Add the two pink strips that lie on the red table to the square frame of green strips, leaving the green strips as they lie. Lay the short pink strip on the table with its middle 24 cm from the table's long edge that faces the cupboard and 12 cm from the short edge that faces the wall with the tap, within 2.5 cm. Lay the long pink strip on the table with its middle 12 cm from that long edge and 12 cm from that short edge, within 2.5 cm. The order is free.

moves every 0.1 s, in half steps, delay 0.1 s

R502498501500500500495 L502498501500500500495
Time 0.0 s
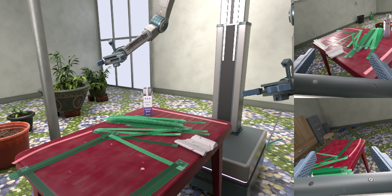C514 R453512482486511402404522516110e523457580 L592539409403507476479531593110e674465472

R492490488496506492500 L493502505489502494500
R476478473494516479488 L484508510471508482488
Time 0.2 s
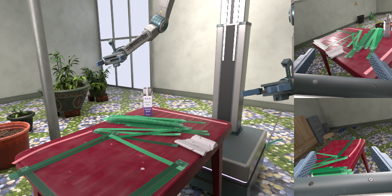C514 R453512482486511402404522516110e523457580 L592539409403507476479531593110e674465472

R459470459489528466500 L473512514454512471500
R450470457487536456493 L470514517442518463489
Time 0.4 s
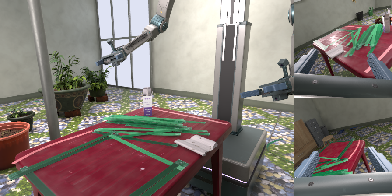C514 R451510479482510402406529520098e523458579 L591540410403511477484541590098e674465472

R445476463484538450500 L470516517438522462500
R444480470482540446493 L473514517435526463494
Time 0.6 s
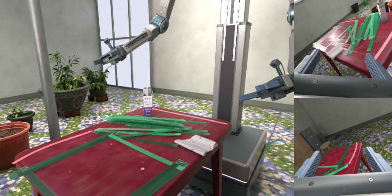C514 R446508475472509404414542529091e523459577 L588541412404518480494558581091e674465474

R445488476483540445500 L475514515435528463500
R448494481481540444494 L475512515435530463493
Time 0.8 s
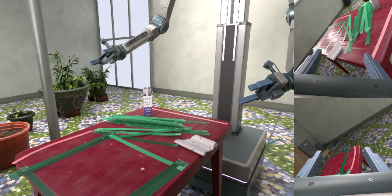C514 R441507473462509408426558536084e524460575 L585543413405526483508573568085e673465475

R452498486481540444500 L477512515435534465500
R455504492480540442493 L479510514437536467494
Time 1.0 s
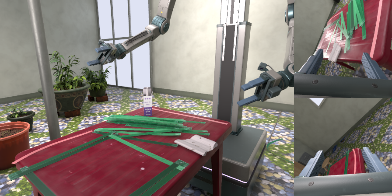C514 R436507471453512412442571540078e524461572 L583544414407533486522583551078e673465476

R458506494479540444500 L481512513438538468500
R464512497479540444494 L481510513440542469493
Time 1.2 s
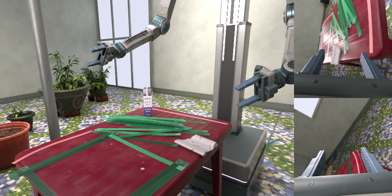C514 R432507470445515418461582541071e524461570 L581545415409540490535588531072e672465477

R470516499477540443500 L481510513442544470500
R474518500477540443494 L481510513443546472494
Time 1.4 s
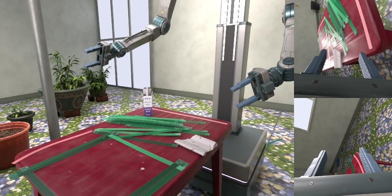C514 R429509470439520423481590539065e525462568 L579546417412547493546588510065e671465478

R477520502476540444500 L484510513443550472500
R483524502476540444494 L484510513445552473494
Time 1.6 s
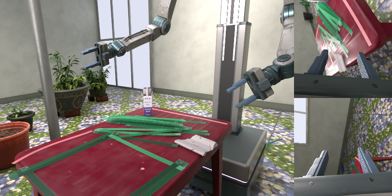C514 R426510470434526430501594533059e525463566 L578547418416554496554583488059e669465478

R489528501474542443500 L484510513446554474500
R494530501474542443495 L483512515449556477495
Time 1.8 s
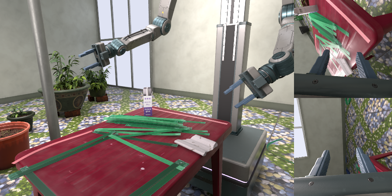C514 R425513470431532436521595525053e525463564 L576548419420560500557575465053e668466479

R500530500476542444500 L484510513451558478500
R506532499476542444494 L484510513454560478495
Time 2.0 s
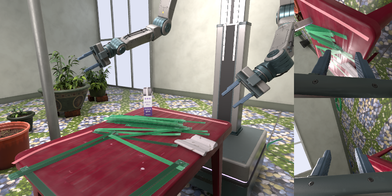C514 R424516470429540442540591513048e525464561 L574549420425566503554564445048e665466479

R513532497476544444500 L484510513455562479500
R517532495477544445496 L484510513457564480495
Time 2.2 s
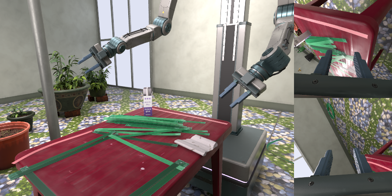C514 R425519470430548448556583501042e525464559 L573550421430572507546551427043e662467479

R523532493477544445500 L484510513460566483500
R530532488477544445496 L483510515461568484496
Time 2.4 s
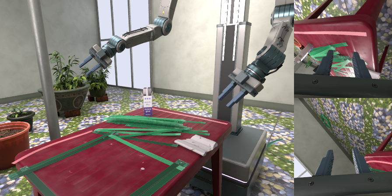C514 R426522469432556453568572487038e526464556 L571551422437577510533538414038e659467479

R535530485479544444500 L483512515463570485500
R541528482480544445500 L480512515465572487500
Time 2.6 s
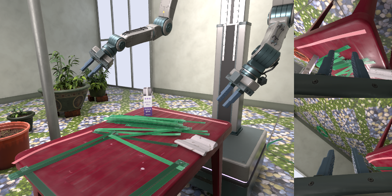C514 R429525468436564458576558472034e526465553 L570553423443581513515526405034e655468478

R548528480482544446500 L480512515469572488500
R553524473482546446500 L479512516472572487500
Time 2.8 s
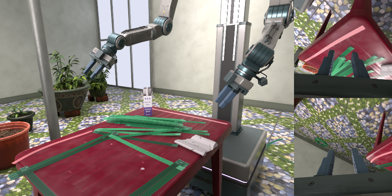C514 R432528467442572462580543458034e526465550 L568554425450585516494516401034e650468478

R554518469485544449500 L479514516475572490500
R556514463486540450500 L477514515478568492500
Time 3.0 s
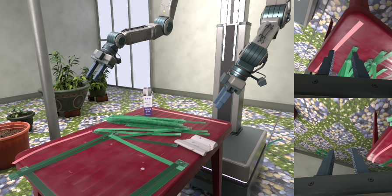C514 R437530464449579466579527445034e526465547 L566555426457588519473508404034e646468477

R553506461490534456500 L479514514484560495500
R547502461490528461500 L479512514488552496500
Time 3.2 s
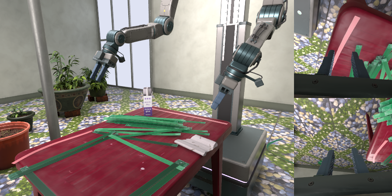C514 R441532461457585468575513435034e526465543 L564557427463590522454503411034e641468476

R535498469493520474500 L486508511493536496500
R520498482 L492504506494520498500
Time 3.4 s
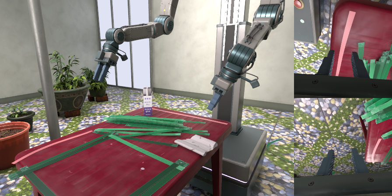C514 R445532457464588469570503429034e526465539 L562558428468591524441501419034e636468475

hold
hold
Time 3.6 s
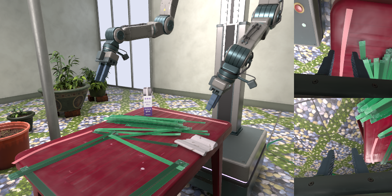C514 R447532456467589469568500427034e526465538 L562558429470592525437500422034e634468475

R502496501500500500500
hold
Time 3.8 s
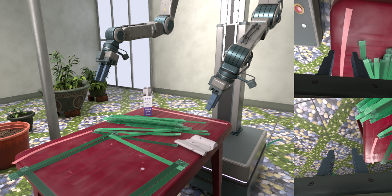C514 R447532456467589469568500427034e526465537 L561558429470592524437500423034e634468475

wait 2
R502494501 L503496500
hold
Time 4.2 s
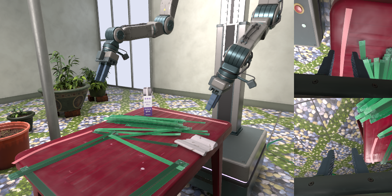C514 R447532456467589469568500427034e526465537 L561558429470592524437500423034e634468475

hold
L502498501
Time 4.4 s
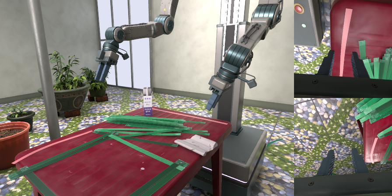C514 R447532456467589469568500427034e526465538 L562558429470592524437500423034e634468475

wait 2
L480506515500498500500
L460516530
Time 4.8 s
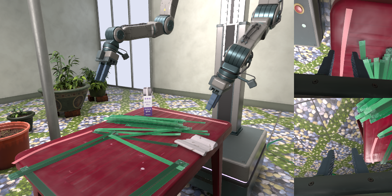C514 R447532456467589469568500427034e526465538 L562558429470592524437500422034e634468475

L451530535500496500500
L456542531
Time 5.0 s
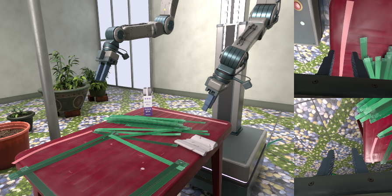C514 R447531456467589469568500427034e526465538 L557560432470592524438500422034e632468475

L471548523
L484546513
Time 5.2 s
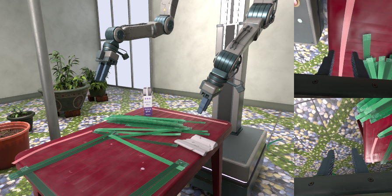C514 R447532456467589469568500427034e526465538 L554564434470592524438500421034e628467475

L494538508
L497526503
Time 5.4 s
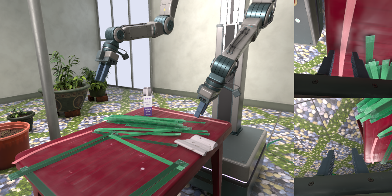C514 R447532456467589469568500427034e526465538 L552569436470592524438500421034e625467473

L500514500
L502512501
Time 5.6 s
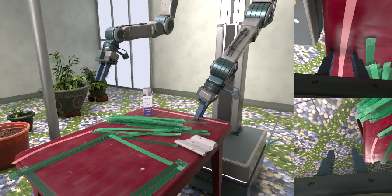C514 R447531456467589469568500427034e526465538 L552570436470592524438500421034e624466472

hold
hold
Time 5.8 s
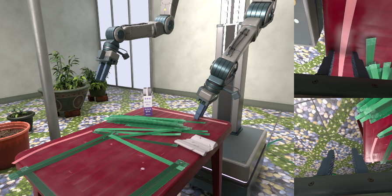C514 R447531456467589469568500427034e526465538 L552570436469592524438500421034e624466471

hold
L502508501500500500492
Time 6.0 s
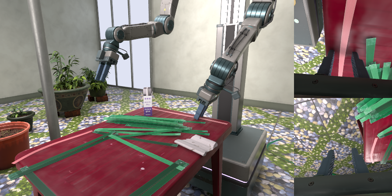C514 R447531456467589469568500427034e526465537 L552570436469592524438500421034e624466471

L502504501500500500477
L502502501
hold
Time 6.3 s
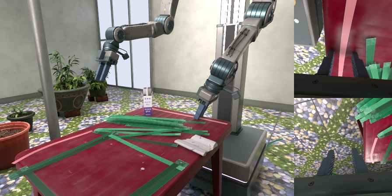C514 R447532456467589469568500427034e526465537 L552570436469592524438500421033e624467471

hold
L500502503500500500497
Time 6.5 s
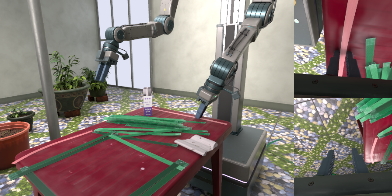C514 R447532456467589469568500427034e526465537 L552570435470592524438500421013e624467471

L500502503500500500497
L500502503500500500497
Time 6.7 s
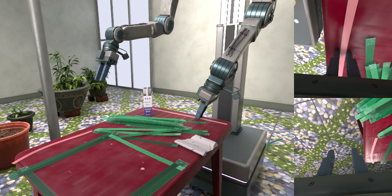C514 R447532456467589469568500427034e526465537 L552570435470592524438500421013e624467471

L500502503502500501497
L500502503502500501497
L500502503500500500497
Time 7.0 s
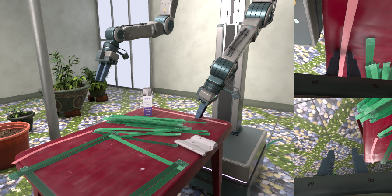C514 R447532456467589469568500427034e526465538 L552570435469592524438500421013e624467471

L500502503500500500497
L500502503500500500497
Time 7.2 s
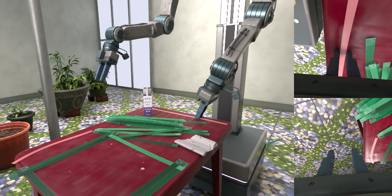C514 R447532456467589469568500427034e526465538 L552570435470592524438500421013e624467471

L500502503502500501497
L500502503500500500497
L500502503500500500497
L500502503500500500497
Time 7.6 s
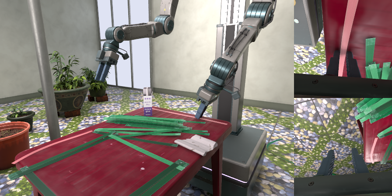C514 R447532456467589469568500427034e526465538 L552570435470592524438500421013e624467471

L500502503502500501497
L500502503502500501497
L500502503500500500497
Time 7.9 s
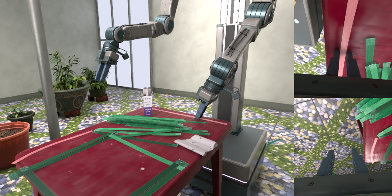C514 R447532456467589469568500427034e526465538 L552570435470592524438500421013e624467471

L500502503500500500497
L500502503500500500497
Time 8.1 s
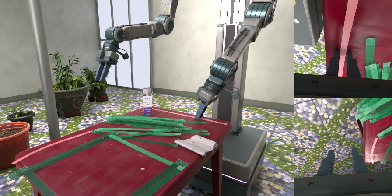C514 R447531456467589469568500427034e526465538 L552570435470592524438500421013e624467471

L502498504502500501497
L504478501502500501497
L511450499502500501497
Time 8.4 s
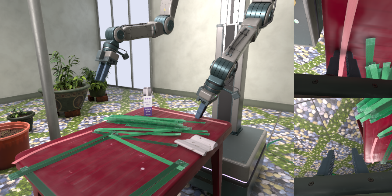C514 R447532456467589469568500427034e526465538 L552570435470592524438500421013e624467471

L522414489
L537394483
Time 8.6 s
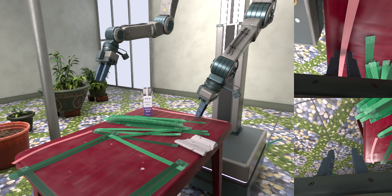C514 R447532456467589469568500427034e526465538 L552567435469592524438500421013e625467474

L547386474
L555386465
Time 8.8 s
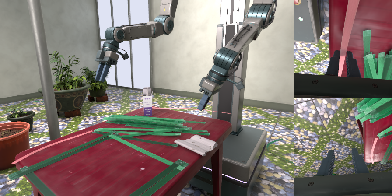C514 R447532456467589469568500427034e526465538 L555558434469592524438500421013e629467478

L558390454502500501500
L557394443
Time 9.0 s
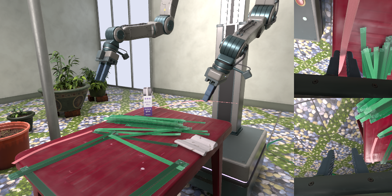C514 R447532456467589469568500427034e526465538 L559548431469592524438500421013e634467481

L552400434503500503500
L543404422
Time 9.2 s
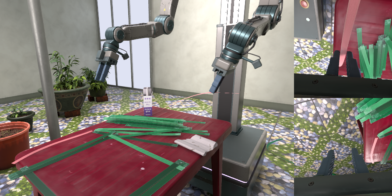C514 R447532456467589469568500427034e526465538 L564539427469592524439500421013e639468480

L529412407
L511422398500500503500
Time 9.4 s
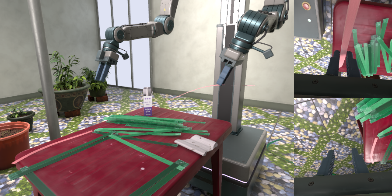C514 R447532456467589469568500427034e526465538 L568531420468591525439500421013e644469475

L488436392
L469450389502498501500
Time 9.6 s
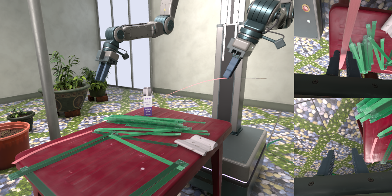C514 R447531456467589469568500427034e526465538 L570524412468591525439500421013e646469467

L448462390500490500500
L435474396500480500500
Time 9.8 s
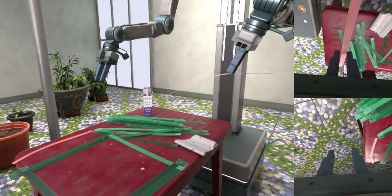C514 R447531456467589469568500427034e526465538 L567519402467591525439500421013e644468457

L426484404500468500500
L425492415498460499500
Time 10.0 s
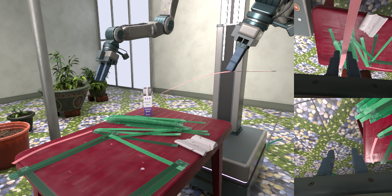C514 R447532456467589469568500427034e526465538 L562517392466591524443500418013e638467449

L423496427498456499500
L424500435498456499500
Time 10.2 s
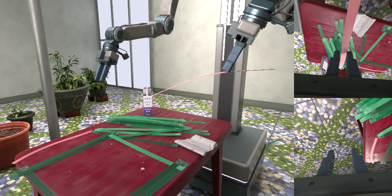C514 R447532456467589469568500427034e526465538 L555516384464591520452501412013e633465443

L424502438498456499500
L425504444498456499500
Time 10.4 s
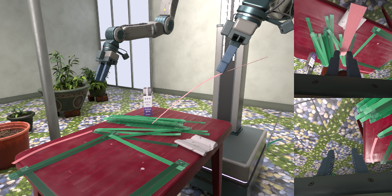C514 R447532456467589469568500427034e526465538 L548516378462591515465501406013e627463440

L425506447497454500500
L424506451497454500500
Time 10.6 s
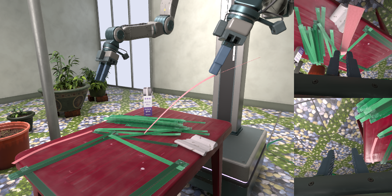C514 R447532456467589469568500427034e526465538 L542517373461591510477501403013e621461437

L421508454500456500500
L423508455500456500500
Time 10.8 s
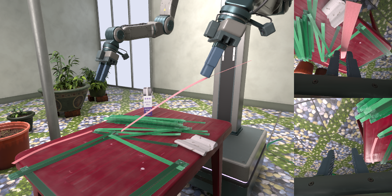C514 R447532456467589469568500427034e526465538 L535518368460592504491500400013e616459435

L420508458500456500500
L422508462498456499500
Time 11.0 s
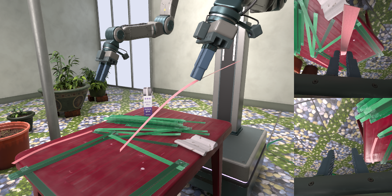C514 R447532456467589469568500427034e526465538 L528519364460592499505501400013e609456432

L424508466498458499500
L430508472498462499500
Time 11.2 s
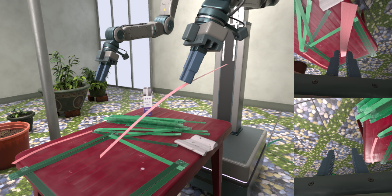C514 R447532456467589469568500427034e526465538 L521520361461592493518501402013e603452430

L441506478500468500500
L451504484500474500500
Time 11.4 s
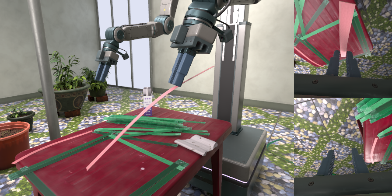C514 R447532456467589469568500427034e526465538 L514521358462592488530500405013e597447427

L472500490
L487498497
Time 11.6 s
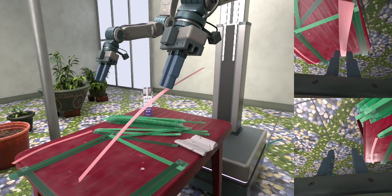C514 R447532456467589469568500427034e526465538 L509522356464592485538500408013e592442423

hold
hold
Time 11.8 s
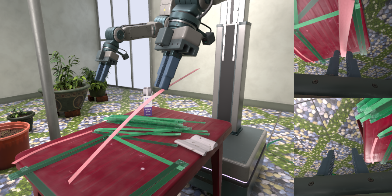C514 R447532456467589469568500427034e526465538 L507522356464592484541500409013e590440422

hold
hold
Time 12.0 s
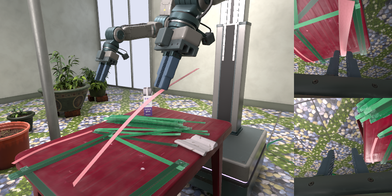C514 R447532456467589469568500427034e526465538 L507522356464592484541500409013e590440422

hold
hold
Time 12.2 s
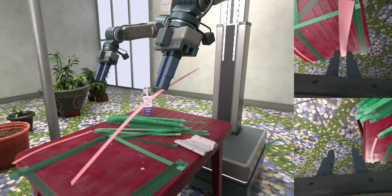C514 R447532456467589469568500427034e526465538 L507522356464592484541500409013e590440422

L503494503
hold
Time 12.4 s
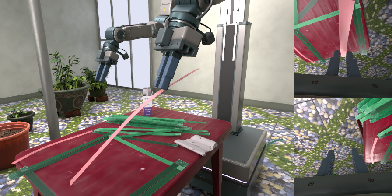C514 R447532456467589469568500427034e526465538 L507522356464592484541500409013e590440422

hold
hold
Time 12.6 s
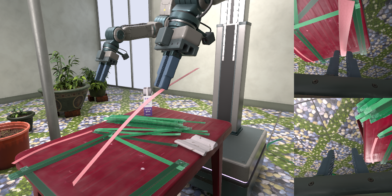C514 R447532456467589469568500427034e526465538 L507522356464592484541500409013e590440422

hold
hold
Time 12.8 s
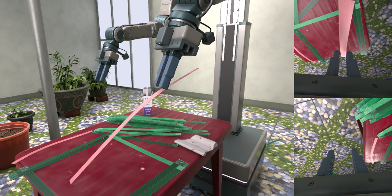C514 R447532456467589469568500427034e526465538 L507522356464592484541500409013e590440423

hold
Re498508499 Le500508500
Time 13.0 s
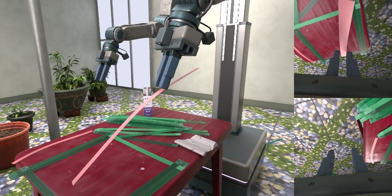C514 R447532456467589469568500427034e526465538 L507522356464592484541500409013e590440423

Le502518504
R502496501 L503496500e503524505
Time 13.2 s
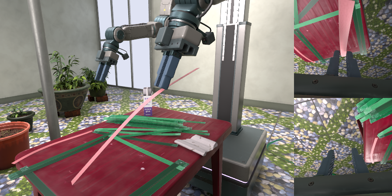C514 R447532456467589469568500427034e526465538 L507522356464592484541500409013e590440423

Re497520503 Le503526505
Re497524503 Le502530507
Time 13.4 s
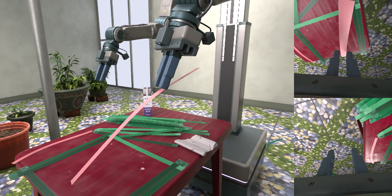C514 R447532456467589469568500427034e526467538 L507522356464592484541500409013e590443423

Re497528503 Le504534508
R502496501e497532503 Le504538508
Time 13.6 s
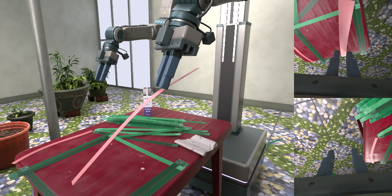C514 R447531456467589469568500427034e526469539 L507522356464592484541500409013e591446424

Re497534503 L502494501e502542510
Re495538503 Le501546508
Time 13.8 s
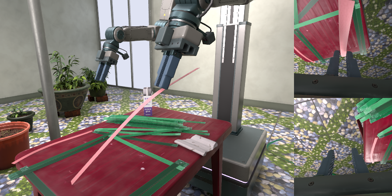C514 R447531456467589469568500427034e526472539 L507522356464592484541500409013e591449425

Re495542503 Le501548508
Re495544503 Le501550506
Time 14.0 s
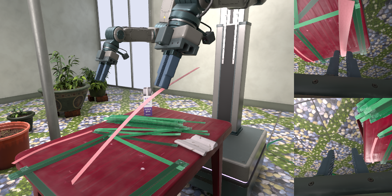C514 R447531456467589469568500427034e526475540 L507522356464592484541500409013e592454426

Re493546502 Le499550504
Re492548501 Le499552504
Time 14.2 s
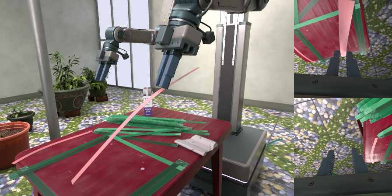C514 R447531456467589469568500427034e526479541 L507522356464592484541500409013e592458427

Re492550501 Le497552503
Re490550500 L502498501500498500500e497552503
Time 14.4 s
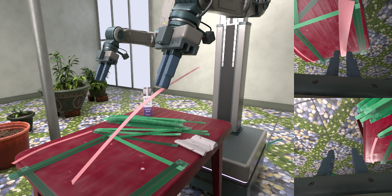C514 R447531456467589469568500427034e525483541 L507522356464592484541500409013e592463428

Re490548500 Le496550502
Re488548498 Le494548501
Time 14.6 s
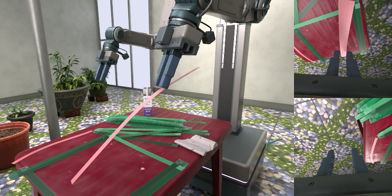C514 R447531456467589469568500427034e525488541 L507522356464592484541500409013e592468428

Re487548497 Le496548499
Re487548497 Le494548498
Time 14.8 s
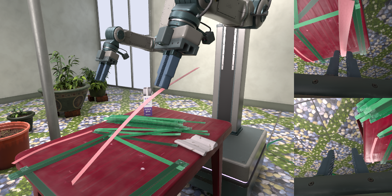C514 R447531456467589469568500427034e524492542 L507522356464592484541500409013e592472429

Re485548496 Le494546498
Re487546494 Le493544496
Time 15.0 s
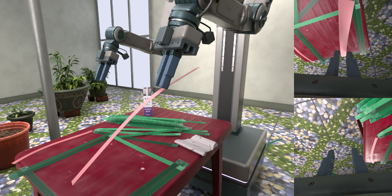C514 R447531456467589469568500427034e523496542 L507522356464592484541500409013e591477429

Re485546493 Le493542496
Re485546493 Le492542494
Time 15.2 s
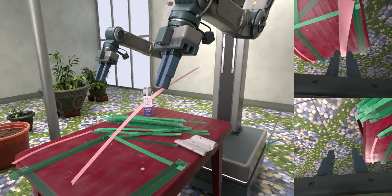C514 R447531456467589469568500427034e522501542 L507522356464592484541500409013e591481429

Re484546492 Le492542494
Re484546492 Le491542492
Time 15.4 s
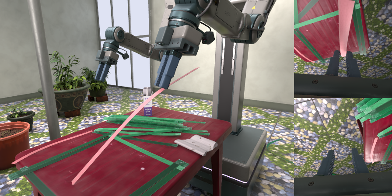C514 R447531456467589469568500427034e520505541 L507522356464592484541500409013e590485428

Re482546490 Le491542492
Re482546490 Le491542492
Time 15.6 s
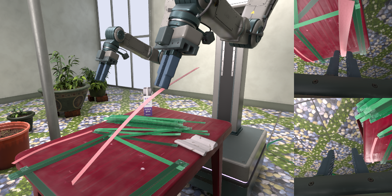C514 R447531456467589469568500427034e519509541 L507522356464592484541500409013e589489428

Re480544489 Le491540492
Re480544489 Le489538491
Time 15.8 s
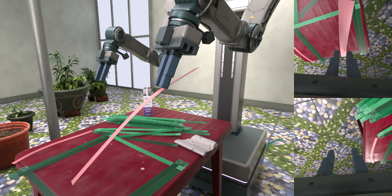C514 R447531456467589469568500427034e518513540 L507522356464592484541500409013e589493428

R503498500e483540489 Le489534491
Re485534490 Le491530492
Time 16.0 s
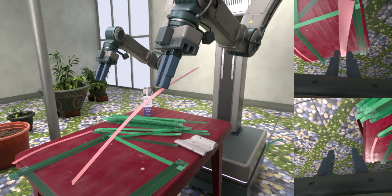C514 R447531456467589469568500427034e516517540 L507522356464592484541500409013e588496427

Re488528490 L502498501e494524492
Re489522491 Le495520493
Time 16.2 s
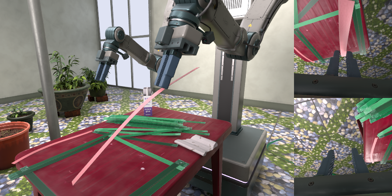C514 R447531456467589469568500427034e514520539 L507522356464592484541500409013e587499427

Re491518492 Le495516493
R502500501e492516494 Le497514495
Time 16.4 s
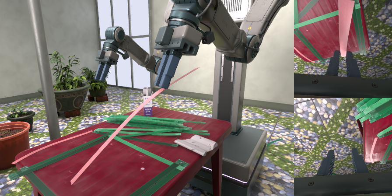C514 R447531456467589469568500427034e513522538 L507522356464592484541500409013e586501426

Re494512495
hold
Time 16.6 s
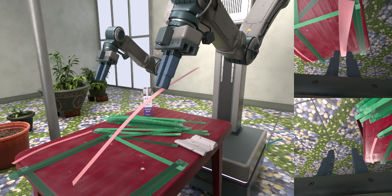C514 R447531456467589469568500427034e513524538 L507522356464592484541500409013e586502426

hold
hold
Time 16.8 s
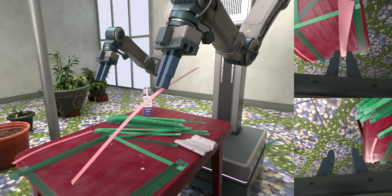C514 R447532456467589469568500427034e512525538 L507522356464592484541500409013e586503426

hold
hold
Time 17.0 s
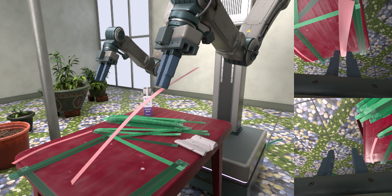C514 R447531456467589469568500427034e512525538 L507522356464592484541500409013e586503426

L484502497500490500500
L464504494500480500500
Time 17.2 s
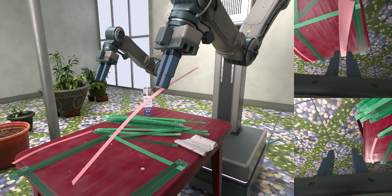C514 R447532456467589469568500427034e512525538 L507522356464592484541500409013e586503426

L439506492500470500500
L428510493500464500500
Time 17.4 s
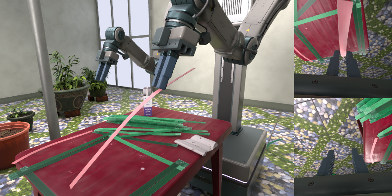C514 R447531456467589469568500427034e512525538 L505522355465592482546500411013e584502426

L423520499500462500500
L431536506500466500500
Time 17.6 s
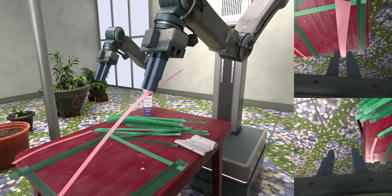C514 R447532456467589469568500427034e512525538 L498523355468592479555500416013e580498426

L457568514499476502500
L489594517499486502500
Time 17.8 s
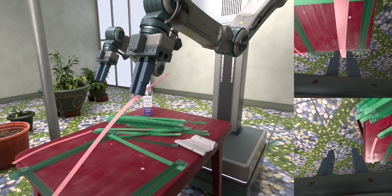C514 R447532456467589469568500427034e512525538 L492526355470592476564500423013e575494426

L510612519499492502500
L517614517500494500500
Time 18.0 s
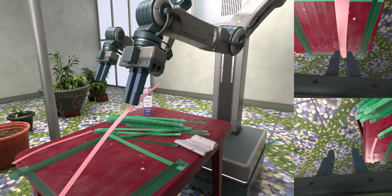C514 R447532456467589469568500427034e512525538 L489534356472592474568500427013e575494428

L517608514
L516598513
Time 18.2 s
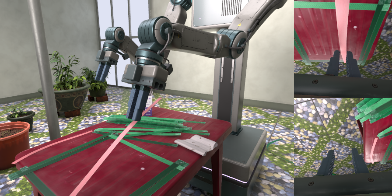C514 R447532456467589469568500427034e512525538 L491544358472592473569500428013e577497429

L512584510
L509574508
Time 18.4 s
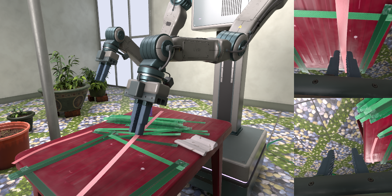C514 R447532456467589469568500427034e512525538 L492553359473592473570500428013e578499430

L506562505
L506550502
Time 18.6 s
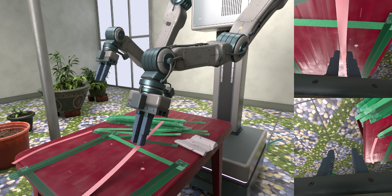C514 R447532456467589469568500427034e512525538 L493560359473592473570500428013e579499430

L504536501
L504526501499500502519
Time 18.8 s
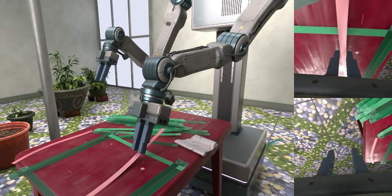C514 R447532456467589469568500427034e512525538 L493566360473592473570500428013e579499429

L502514501
hold
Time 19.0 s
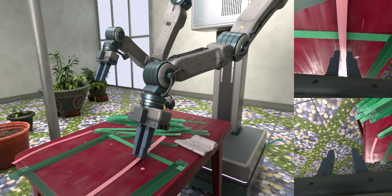C514 R447532456467589469568500427034e512525538 L493568360472592473570500428013e579499429

L502498501500500500500
hold
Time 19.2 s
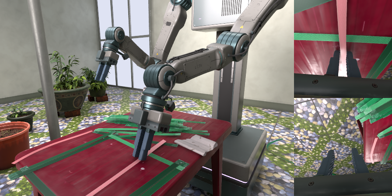C514 R447532456467589469568500427034e512525538 L493569360472592473570500428013e579499429

hold
hold
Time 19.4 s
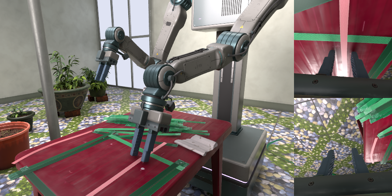C514 R447532456467589469568500427034e512525538 L493569360472592473570500428032e579499429

hold
R501510467 L503472500
R497524433 L504446498
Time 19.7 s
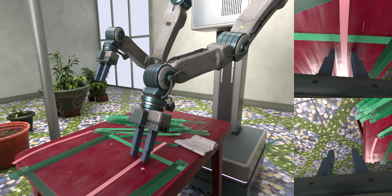C514 R447532456467589469568500427034e512525538 L493569360472592473570500428032e579499429

R497538399 L509424495
R498544385 L519418490
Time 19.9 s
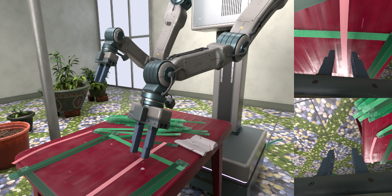C514 R446534451467589469568500427034e514525532 L493566360472592473570500428032e579500430

R499544378 L525416485
R497544377 L534424481
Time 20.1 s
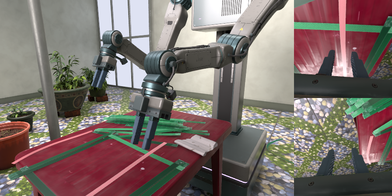C514 R446538442467589469568500427034e517524523 L494559359472592473570500428032e580501431

R496546375 L540434476
R496548378 L543444473
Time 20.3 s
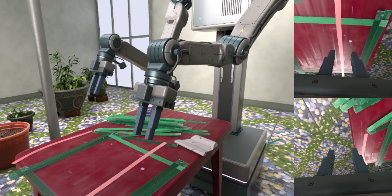C514 R445542431467589470568500427034e519522513 L497552357472592473570500428032e581502431

R498548385 L543456473
R497544397 L541470474
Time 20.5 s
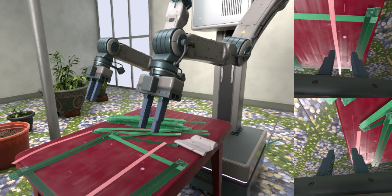C514 R445546420467589470568500427034e520519504 L500547355472592473570500428032e583503431

R498538413 L536482478
R500532430 L528490482
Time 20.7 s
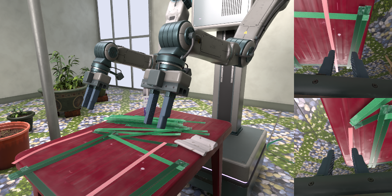C514 R444551411467589470568500427034e519515497 L504544353472592473570500428032e585504429

R500520459 L519494490
R501508480
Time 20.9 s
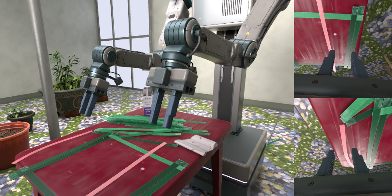C514 R444554404467589470568500427034e518512492 L507543351472592473570500428032e586505428

hold
hold
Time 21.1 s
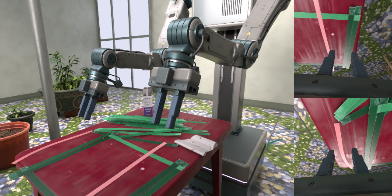C514 R444555401467589470568500427034e518510490 L508543350472592473570500428032e587506428

hold
L500498500
hold
R493506499
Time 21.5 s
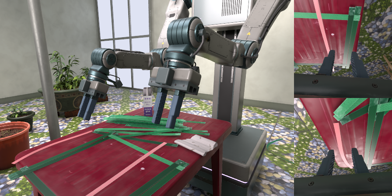C514 R444555401467589469568500427034e518510490 L508543350472592473570500428032e587506428

R481524495
R472540490
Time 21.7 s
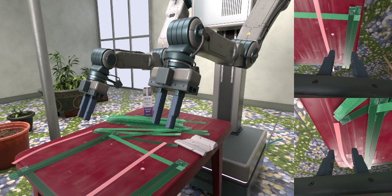C514 R444556401467589469568500427034e518510490 L508543350472592473570500428032e587505428

R470548489
R478548489
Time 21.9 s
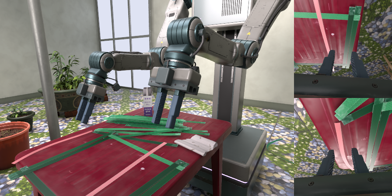C514 R441559400467589469568500427034e515508489 L508543350472592473570500428032e587505428

R485542493
R493534496
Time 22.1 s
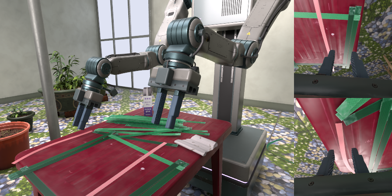C514 R439564399467589469568500427034e513506487 L508543350472592473570500428032e587505428

R497526500
R499516502
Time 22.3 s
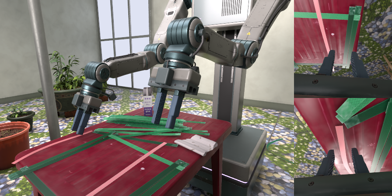C514 R438568398467589469568500427034e511504486 L508543350472592473570500428032e587505428

R502508501
hold
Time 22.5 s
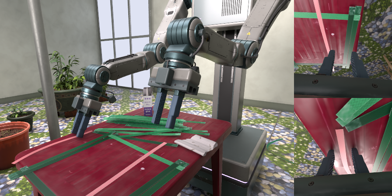C514 R438570398467589469568500427034e511504486 L508543350472592473570500428032e587505428

hold
hold
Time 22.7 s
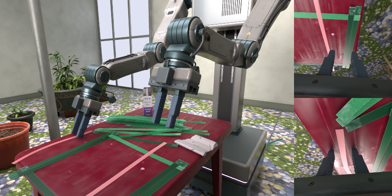C514 R438570398467589469568500427034e511503486 L508543350472592473570500428032e587505428

R502502501500500500477
hold
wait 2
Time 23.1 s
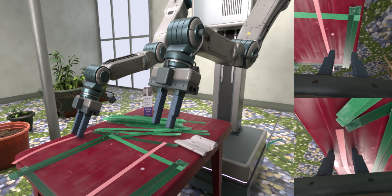C514 R438570398467589469568500427034e511503486 L508543350472592473570500428032e587505428

hold
hold
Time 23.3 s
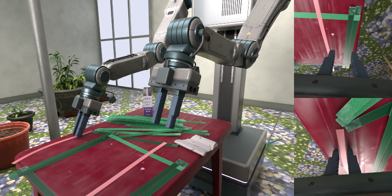C514 R438570398467589469568500427013e511503486 L508543350472592473570500428032e587505428

hold
R500502503500500500497
R500502503500500500506
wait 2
R500476503
R502444504
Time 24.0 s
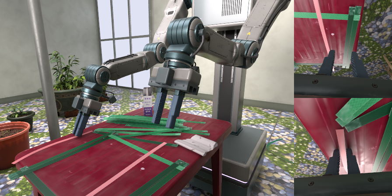C514 R438570398467589469568500427013e511504486 L508543350472592473570500428032e587505428

R509404505
R523380503
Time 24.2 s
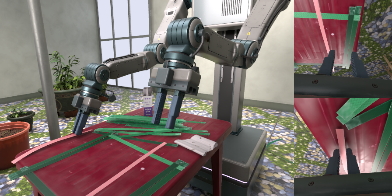C514 R438567399467589469568500427013e511505487 L507543350472592473570500428032e587505428

R543382486500502500500
R562400465
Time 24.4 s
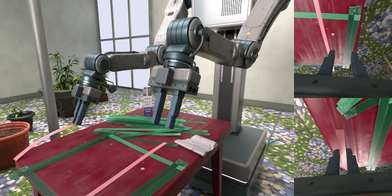C514 R439557399467589469568500427013e513506488 L508543350472592473570500428032e587505428

R577432434501504498500
R582458415500504500500
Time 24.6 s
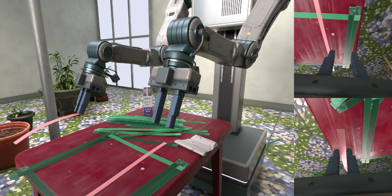C514 R444548397467589469568500426013e517507486 L508543350472592473570500428032e587505428

R578482404500504500500
R570492405
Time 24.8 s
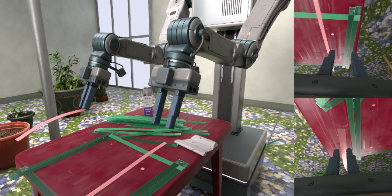C514 R451543390467589470567500425013e521504480 L508543350472592473570500428032e587505428

R558498416500502500500
R546498431
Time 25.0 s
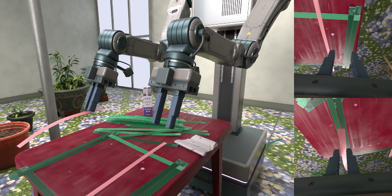C514 R457543381466589470566500425013e524499474 L508543350472592473570500428032e587505428

R528498459
hold
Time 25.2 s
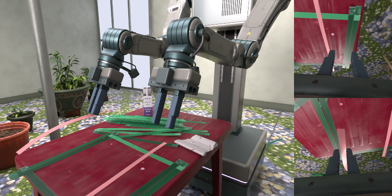C514 R461543374466589471565500424013e525495470 L508543350472592473570500428032e587505428

R504498498
hold
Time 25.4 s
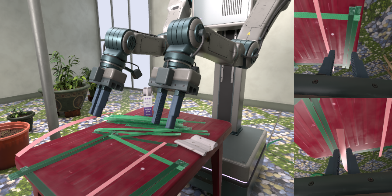C514 R463543372466589471565500424013e525493468 L508543350472592473570500428032e587505428

hold
hold
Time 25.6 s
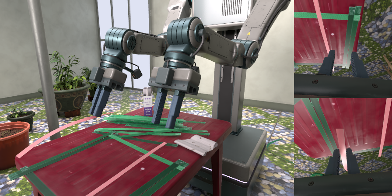C514 R463543372466589470565500424013e525493468 L508543350472592473570500428032e587505428

R509524508
R514550514
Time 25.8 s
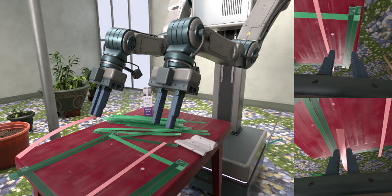C514 R463543372466589470565500424013e525493468 L508543350472592473570500428032e587505428

R520574519
R519578518
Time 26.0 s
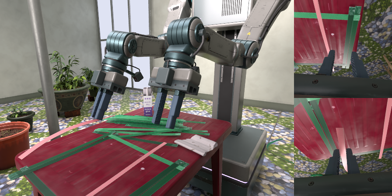C514 R464547373466589471565500424013e526494469 L508543350472592473570500428032e587505428

R517576517
R513568513
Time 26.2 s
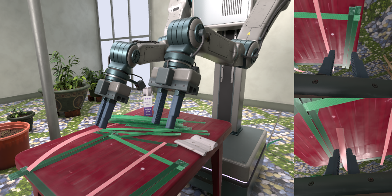C514 R466554374466589471565500424013e527497470 L508543350472592473570500428032e587505428

R511558509
R506546505
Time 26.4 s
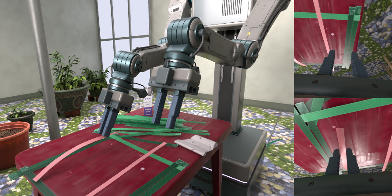C514 R467561375466589471565500424013e527498471 L508543350472592473570500428032e587505428

R505534504
R502524504
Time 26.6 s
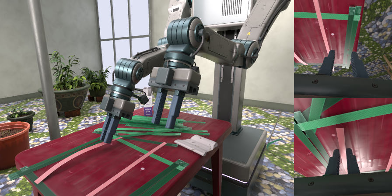C514 R468566375466589471565500424013e527497471 L508543350472592473570500428032e587505428

R502512504
hold
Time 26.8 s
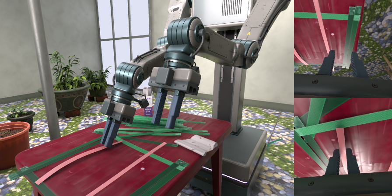C514 R468568376466589471565500424013e526497471 L508543350472592473570500428032e587505428

hold
hold
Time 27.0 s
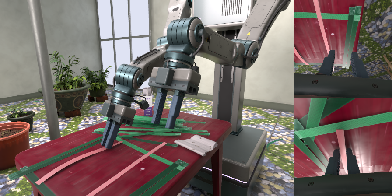C514 R468569376466589470565500424013e526497471 L508543350472592473570500428032e587505428

hold
R502496501500500500519
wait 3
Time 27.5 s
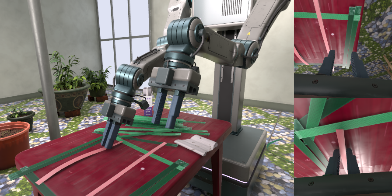C514 R468569376466589471565500424017e526496471 L508543350472592473570500428032e587505428

hold
hold
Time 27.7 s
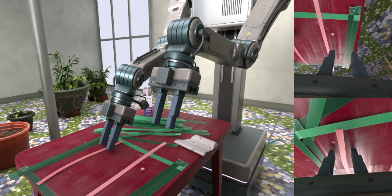C514 R468569376466589471565500424032e526496470 L508543350472592473570500428032e587505428

R500492503
R501464506
R500430510
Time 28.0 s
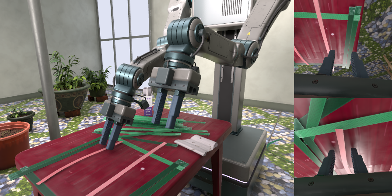C514 R468569376466589471565500424032e526496471 L508543350472592473570500428032e587505428

R498400524
R496388540
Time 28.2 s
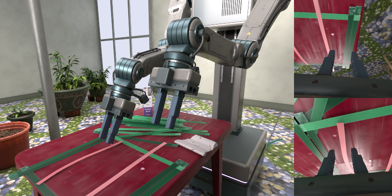C514 R468562376466589470565500424032e528499472 L508543350472592473570500428032e587505428

R494398557
R491416568
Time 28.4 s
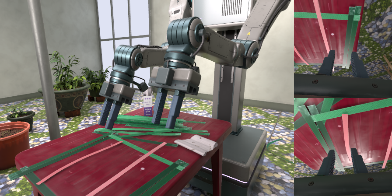C514 R467552380466589470565500424032e531502474 L508543350472592473570500428032e587505428

R490444572
R490466566
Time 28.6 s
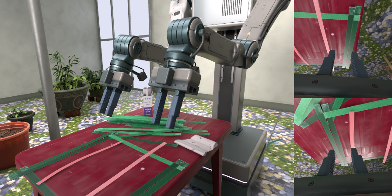C514 R467545386466589470565500424032e533506478 L508543350472592473570500428032e587505428

R495484545
R497492523
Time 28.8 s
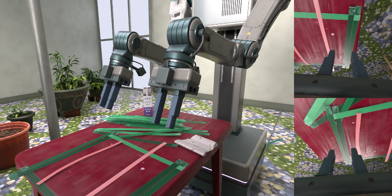C514 R466543392466589470565500424032e534509481 L508543350472592473570500428032e587505428

hold
hold
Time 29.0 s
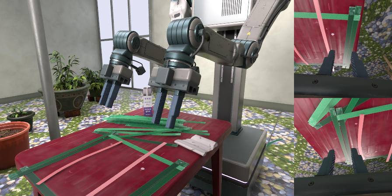C514 R466543393466589470565500424032e535511483 L508543350472592473570500428032e587505428

hold
hold
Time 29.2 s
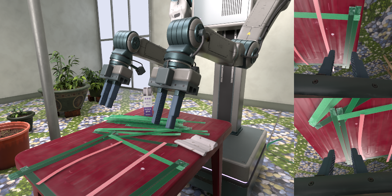C514 R466543393466589470565500424032e535511483 L508543350472592473570500428032e587505428

hold
hold
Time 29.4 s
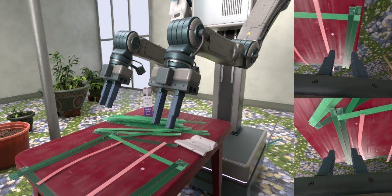C514 R465543393466589471565500424032e535511483 L508543350472592473570500428032e587505428

hold
hold
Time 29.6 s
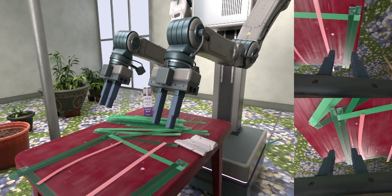C514 R465543393466589471565500424032e535511483 L508543350472592473570500428032e587505428

hold
hold
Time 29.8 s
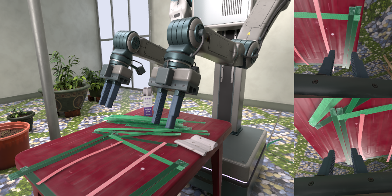C514 R465543393466589471565500424032e535511483 L508543350472592473570500428032e587505428

done
